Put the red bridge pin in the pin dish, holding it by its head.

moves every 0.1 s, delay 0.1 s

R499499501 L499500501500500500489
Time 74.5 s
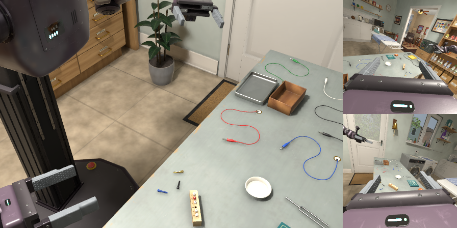C542 R459618340585507553552469421110e341611357 L518614475523507403405480476110e434636564

R501501502500501501500 L499502496501500500500
R504504505 L498505488503501500478
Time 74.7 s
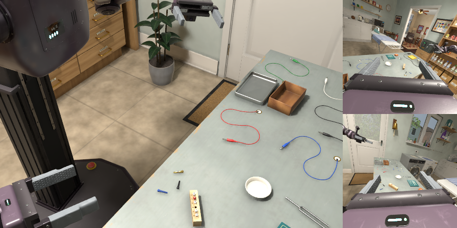C542 R459618340585507553552469421110e341611357 L518614475523507403405480476110e434636564

R508508508500503503500 L498509477507502500500
R512513511501505505500 L497514466510503500467
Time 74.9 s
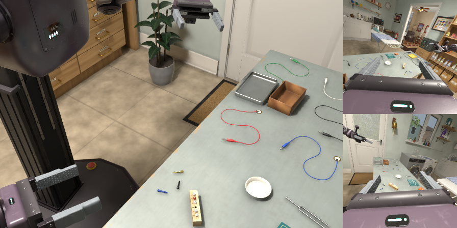C542 R460619341585508552552469420110e341612358 L518615473522509403405481476110e436636565

R515519515502506506500 L496517459512503500500
R518523518502507508500 L495519455513503499477
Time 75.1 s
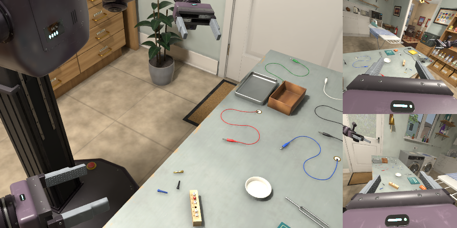C542 R463622343586511549550472418110e341613359 L517618465520517403404482477089e442634566

R518524519501508508500 L495519454513503499500
R517524518501508508500 L496519456513503500500e553489488
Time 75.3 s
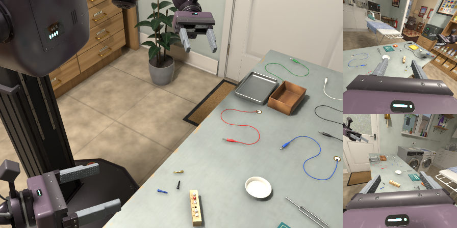C542 R468628348589517543546477414110e341615360 L516624452517529406403486478066e452631567

R517525518501508508500 L496519458514503500489e551500472
R517526519501508508500 L495520457514503499500e548508459
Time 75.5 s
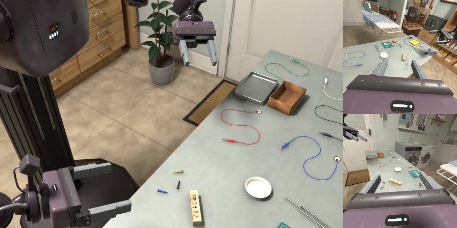C542 R472634351590522538542481412110e341617361 L516628442515538409403488479059e463629564

R516527519502508509500 L495520454514504499489e546509451
R516528518502508509500 L495520454514504500500e542506445
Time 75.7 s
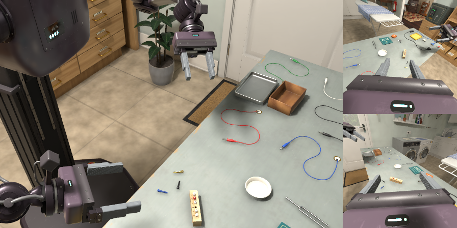C542 R477640356590527533538484409110e342618361 L515633432513547413402491480048e474630556

R516528518501509508500 L495520455514503500489e536503443
R516528518501509508500 L494521456514503500500e531500442
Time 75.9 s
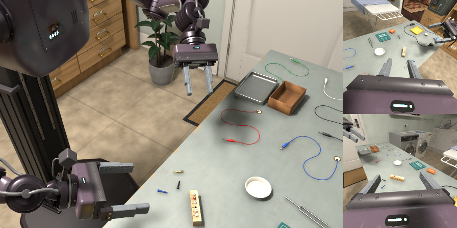C542 R481647359590533528533488406110e344619360 L514638422510557418402492482037e483632544

R516528517502508509500 L494521457514504499500e526496441
R517528516502508509500 L495522457513504499500e524487445
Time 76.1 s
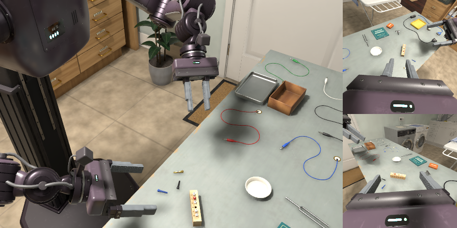C542 R484653363590538522527491404110e346622359 L513643411508565424401494484033e490632531

R517529514501508509500 L496524458513503500500e521480448
R517530514501508509500 L497526460514503500500
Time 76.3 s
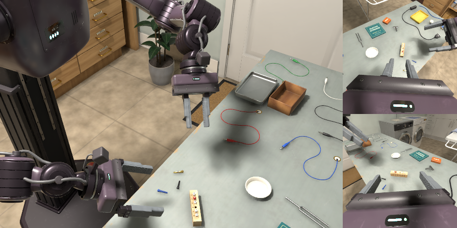C542 R489660366588544517522494403110e350625358 L512648402507572431401496487033e495629519

R517528512501507508500 L497527462513503500497
R517525510501507507500 L496529464513504500500
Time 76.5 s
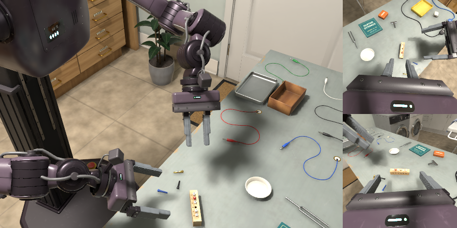C542 R493667369586550512516497401110e355629359 L512655392505580440401498489033e498625506

R515521508501506506500e523522510 L497530469512503499500
R512517505501505505500e519518509 L498528477510502499500
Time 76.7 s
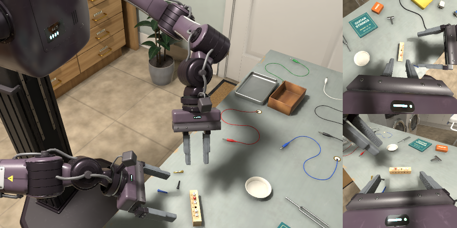C542 R496671370584553509512498401110e361634360 L511660386503584446400498491033e499621494

R508512503501504504500e515512506 L498523486507502500500
R506508503500502503500 L499516492505501500500
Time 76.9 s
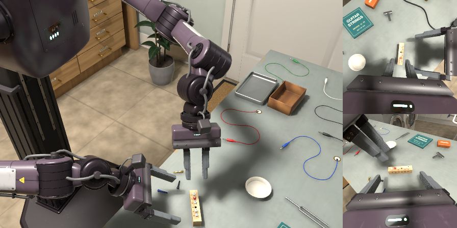C542 R499676371582557506508500400110e365638362 L511668379503589455400500493030e497619485

R504504502500501502500 L499509497
R501501502 L499503500501500500500
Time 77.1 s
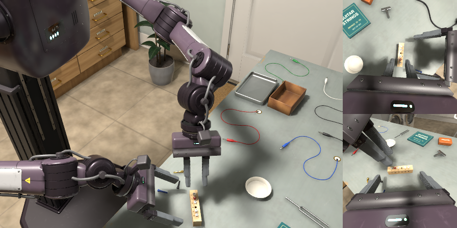C542 R500678371581559505506500400110e367640363 L511671378503591458400500494030e496617481

hold
hold
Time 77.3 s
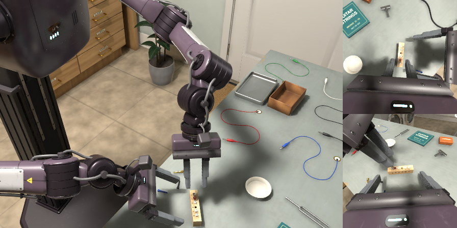C542 R501678372581559505506500400110e368640363 L511672378503591458400500494030e496617480

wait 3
R499498501 L499499502
hold
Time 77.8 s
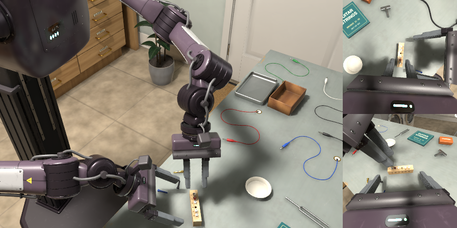C542 R501678372581559505506500400110e368640363 L511672378503591458400500494030e496617480

hold
hold
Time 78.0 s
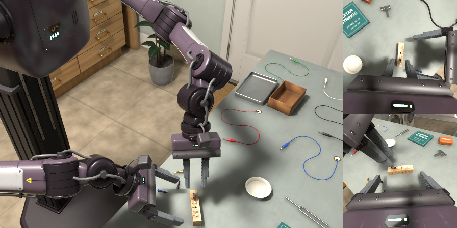C542 R500677371581559505506500400110e367640363 L511672378503591458400500494030e496617480

R504501501500500500494 L499503501500500500485
R509504501 L498507500
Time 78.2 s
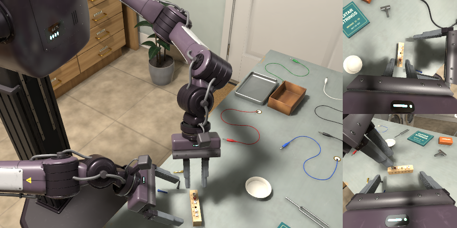C542 R500677371581559505506500400110e367640363 L511672378503591458400500494030e496617480

R512507501 L498511498499500500500
R514509502 L499513497
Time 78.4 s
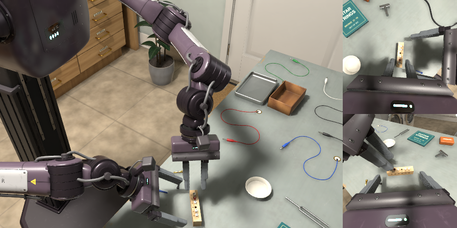C542 R503679371581559505506500400110e369641364 L510674377503591458400500494030e495618480

R513509502 L499512497
R511508501 L499510497
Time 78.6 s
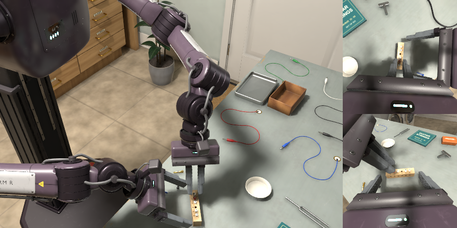C542 R506681371581559505506500400104e373642364 L510676377502591458400500494015e495619479

R508507501 L499507498
R506506502 L499506499
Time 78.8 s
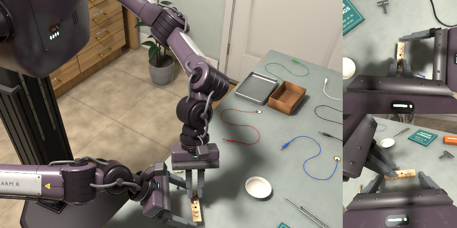C542 R509683371581559505506500400104e375644365 L510679375502591458400500494015e494619479

R504503502 L500504500
R502501501 L500502500
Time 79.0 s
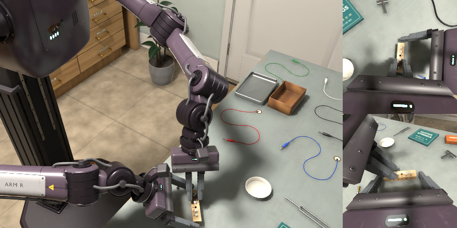C542 R510685372581559505506500400104e377644366 L510681375502591458400500494015e494619478

R500500501
hold
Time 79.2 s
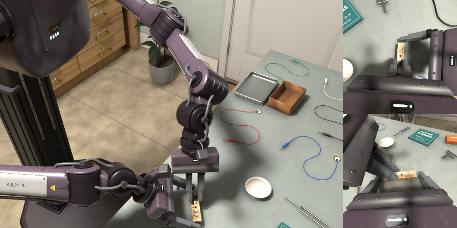C542 R511685372581559505506500400104e377645366 L510681375502591458400500494015e493619478

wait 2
R500499501499500499479 L499499502500500500485
hold
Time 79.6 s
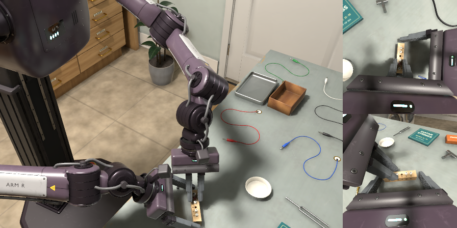C542 R511685372581559505506500400104e377645366 L510681375503590458400500494015e493619478

R499499501500500500500
R499499501
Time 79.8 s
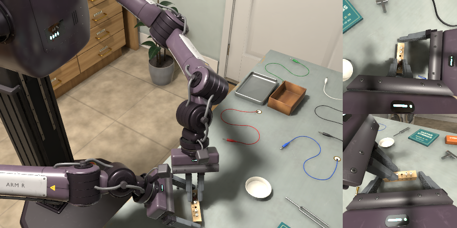C542 R511685372581558505506499400104e377645366 L510681375502591458400500494015e493619478

hold
hold
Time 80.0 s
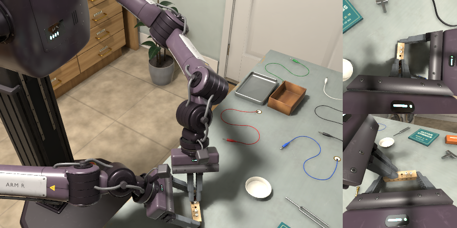C542 R511685372581559505506500400090e377645366 L510681375502591458400500494006e493619478

hold
L499498501
L499496501
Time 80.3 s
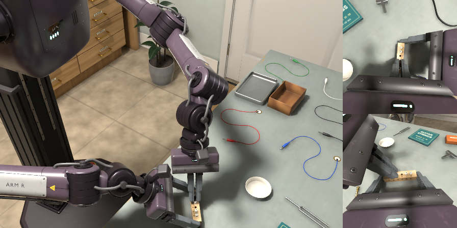C542 R511685372581559505506500400090e377645366 L510681375502591458400500494005e493619478

L499494501
L499492501
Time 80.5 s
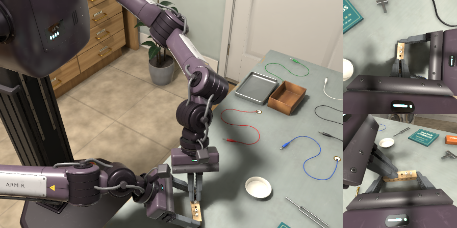C542 R511685372581558505506500400090e377644366 L510681375503591458400500494005e493619478

L499488501
R499502501499500501521 L499485501
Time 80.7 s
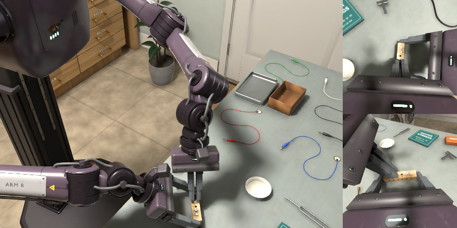C542 R511685371581559505506500400090e377644366 L510679375503591458400500494005e494619478

R500499502 L500487502
R500499502500500500500 L500487502
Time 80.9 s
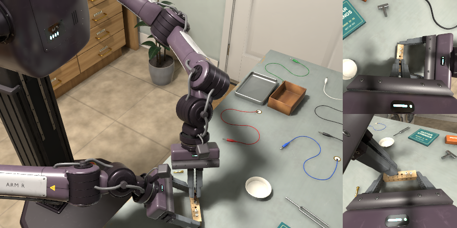C542 R511685372581559505506500400090e377644366 L510677375503590458400500494005e494618478

L500489502
L499491502
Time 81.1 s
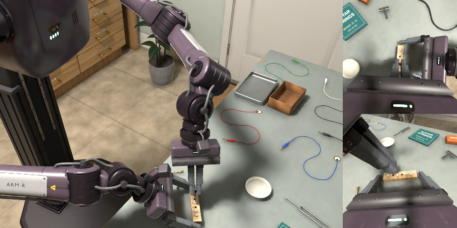C542 R511685372581559505506500400110e377645366 L510673375503590457400500494005e495617477

hold
hold
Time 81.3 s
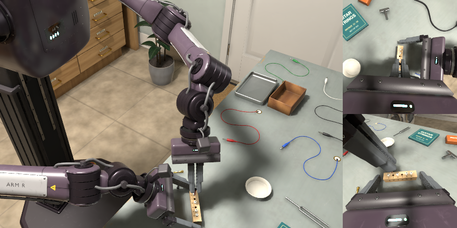C542 R511685372581559505506500400110e377645366 L510672375503591458400500494005e495616477

L499499501
hold
R498499501 L501498502
R495496500 L506497503500500499500
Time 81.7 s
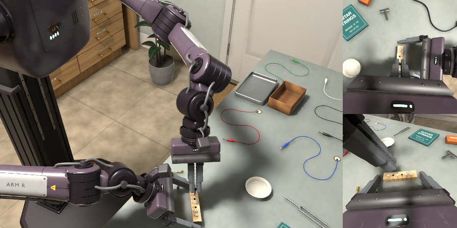C542 R511685372581559505506500400110e377645366 L510672375502591458400500494005e495616477

R491492500 L514496505500498498500
R484487500 L526495508500496497500
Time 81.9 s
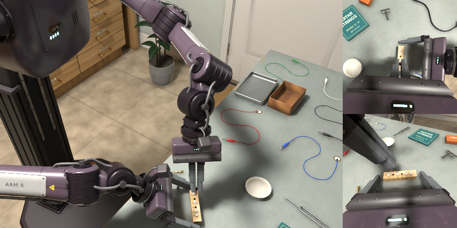C542 R510685372581559505506500400110e376644366 L512672375503591458400500494005e495615477

R478482499500501501500e482492495 L537495511500494495500
R472479497500503504500e482489494 L545495513501492492500
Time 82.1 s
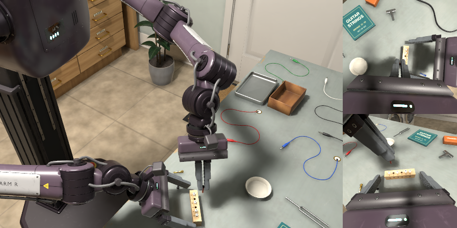C542 R507682371581559505506500400110e373643364 L517671376506591458400503491005e496614478

R469479495501506508500 L548497514501491491500
R469481494501508510500 L545499512500491492500
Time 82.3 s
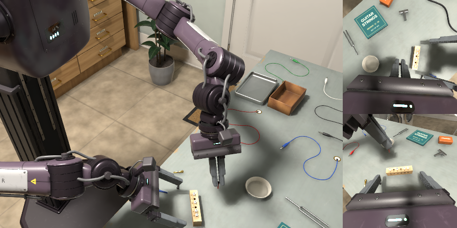C542 R501677370579561503504500400110e368640363 L527670379514590459401508485005e498612479

R471483493501508512500 L542502511500491492500
R472485493501508512500 L536505511501493493500
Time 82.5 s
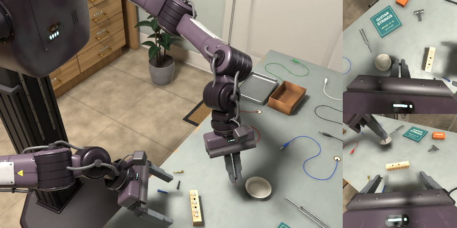C542 R494673369575566499498501400110e365637361 L538670381522589461403514478005e499610480

R472486493501509512500 L531508509501495495500
R472486492501509511500 L523512507500497497500
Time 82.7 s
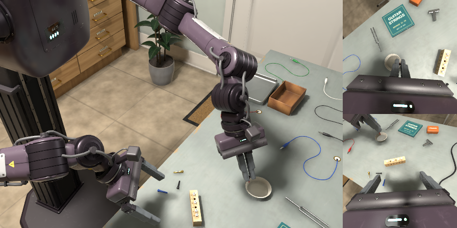C542 R487670367568573496492502400110e365634358 L546671383529588463406519473005e500609480

R473486491500508510500e512486483 L515515505500498498500
R476488492500506509500e509478478 L507515504
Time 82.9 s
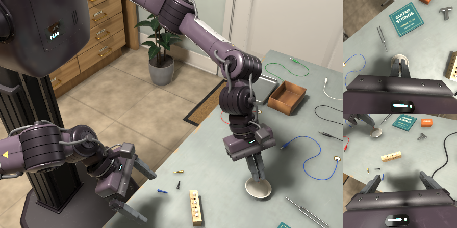C542 R483668366563577493487502401110e367632355 L551673384531588464407521471005e499609479

R479490493501505507500e505474479 L502513503
R484493495501503505500e502479485 L500509502499500499500
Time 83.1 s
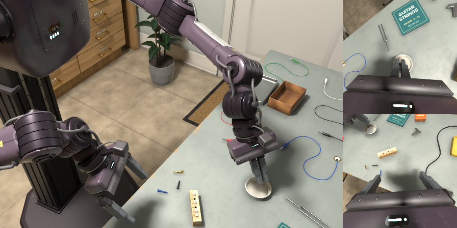C542 R476664364556582489480500402110e368627351 L554678385533588465407523470005e499609479

R489495497500501503500e501486491 L499505501
Re501493496 L499502502
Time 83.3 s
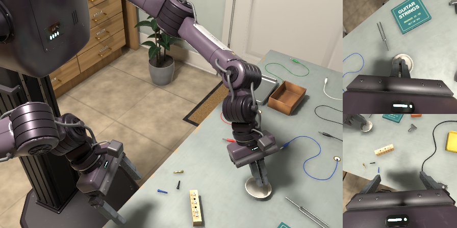C542 R472663362553584488478500403110e368621347 L554680385533587464407523470005e498611479

hold
hold
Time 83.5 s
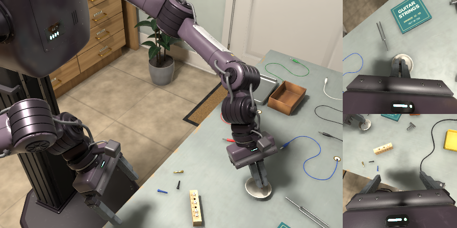C542 R471662362552585488477500403110e367619346 L554681385533587464408523470005e498611479

R499499501
hold
hold
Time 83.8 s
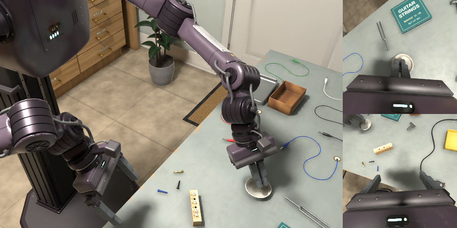C542 R471662362552585488477500403110e367619346 L554681385533587464408523470005e498611479

R499499502
L498498502
hold
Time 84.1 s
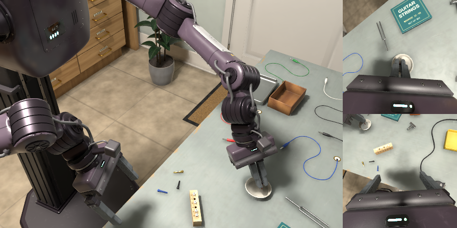C542 R471662362552585488477500403110e367619346 L554681385533587464408523470005e498611479

hold
hold
L499499501500500500523
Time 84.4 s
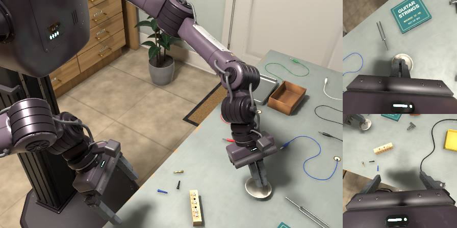C542 R471662362552585488477500403110e367619346 L554681385533587464408523470005e498611479

hold
hold
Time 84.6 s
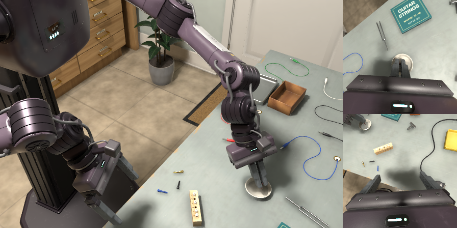C542 R471662362552585488477500403110e367619346 L554681385533587464408523470005e498611479

hold
hold
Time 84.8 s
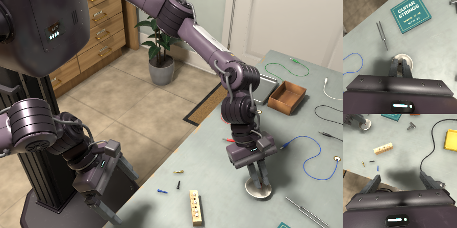C542 R471662362552585488477500403110e367619346 L554681385533587464408523470019e498611479

hold
L498495503
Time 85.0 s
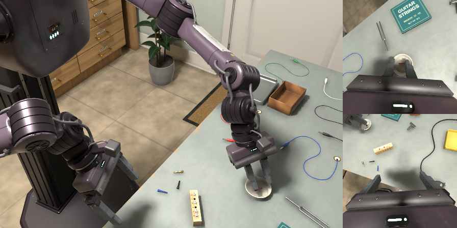C542 R471662362552585488477500403110e367619346 L554681385533587464408523470028e498611479

L497487505501500501500
L493476508e504498505
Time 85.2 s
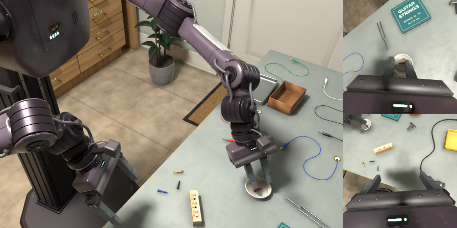C542 R471662362552585488477500403110e367619346 L554679386533587465407523470028e499611479

L488465513501500501500
L484461518502500502500
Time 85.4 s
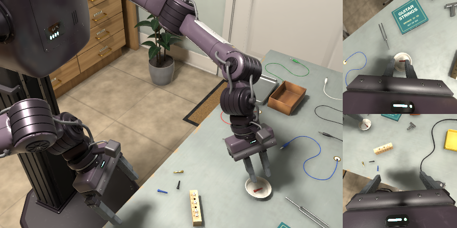C542 R471662362552585488477500403110e367619346 L552673388533588465407522470028e500610481

L482460521502500502500
L483467519502500502500
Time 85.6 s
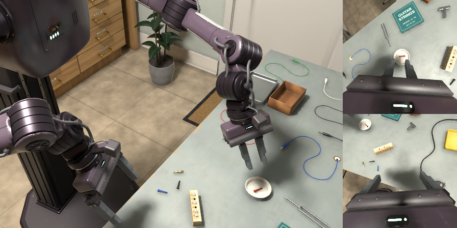C542 R471662362552585488477500403110e367619346 L549667390532589466407522470028e502609485

L487477515
L491487509
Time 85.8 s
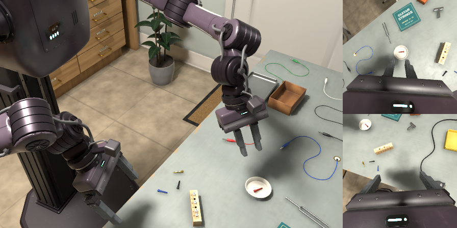C542 R471662362552585488477500403110e367619346 L545658395531589467407521471028e503608488

L496495505501500501500
hold
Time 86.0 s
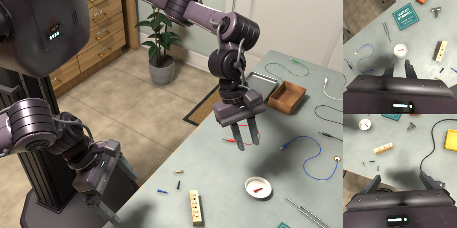C542 R471662362552585488477500403110e367619346 L544656397530590468407521471028e504608490

hold
hold
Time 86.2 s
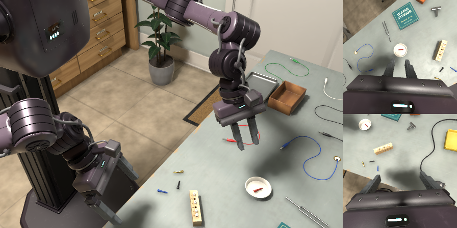C542 R471662362552585488477500403110e367619346 L544656397530590468407521471028e504608489

hold
hold
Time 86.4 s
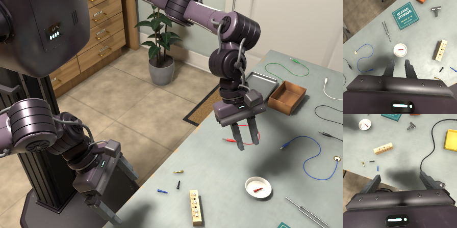C542 R471662362552585488477500403110e367619346 L544656397530590468407521471028e504607489

hold
hold
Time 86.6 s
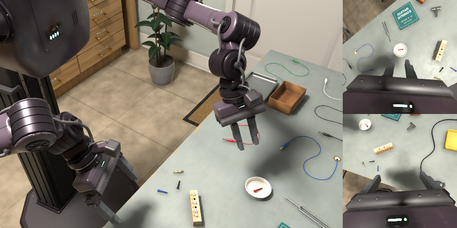C542 R471662362552585488477500403110e367619346 L544656397530590468407521471028e504607489

hold
hold
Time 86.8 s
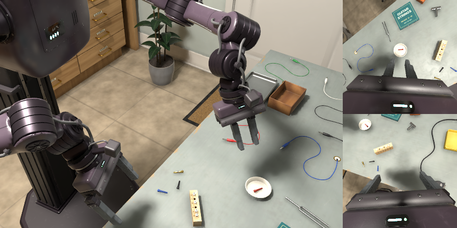C542 R471662362552585488477500403110e367619346 L544656397530590468407521471028e504607489

done
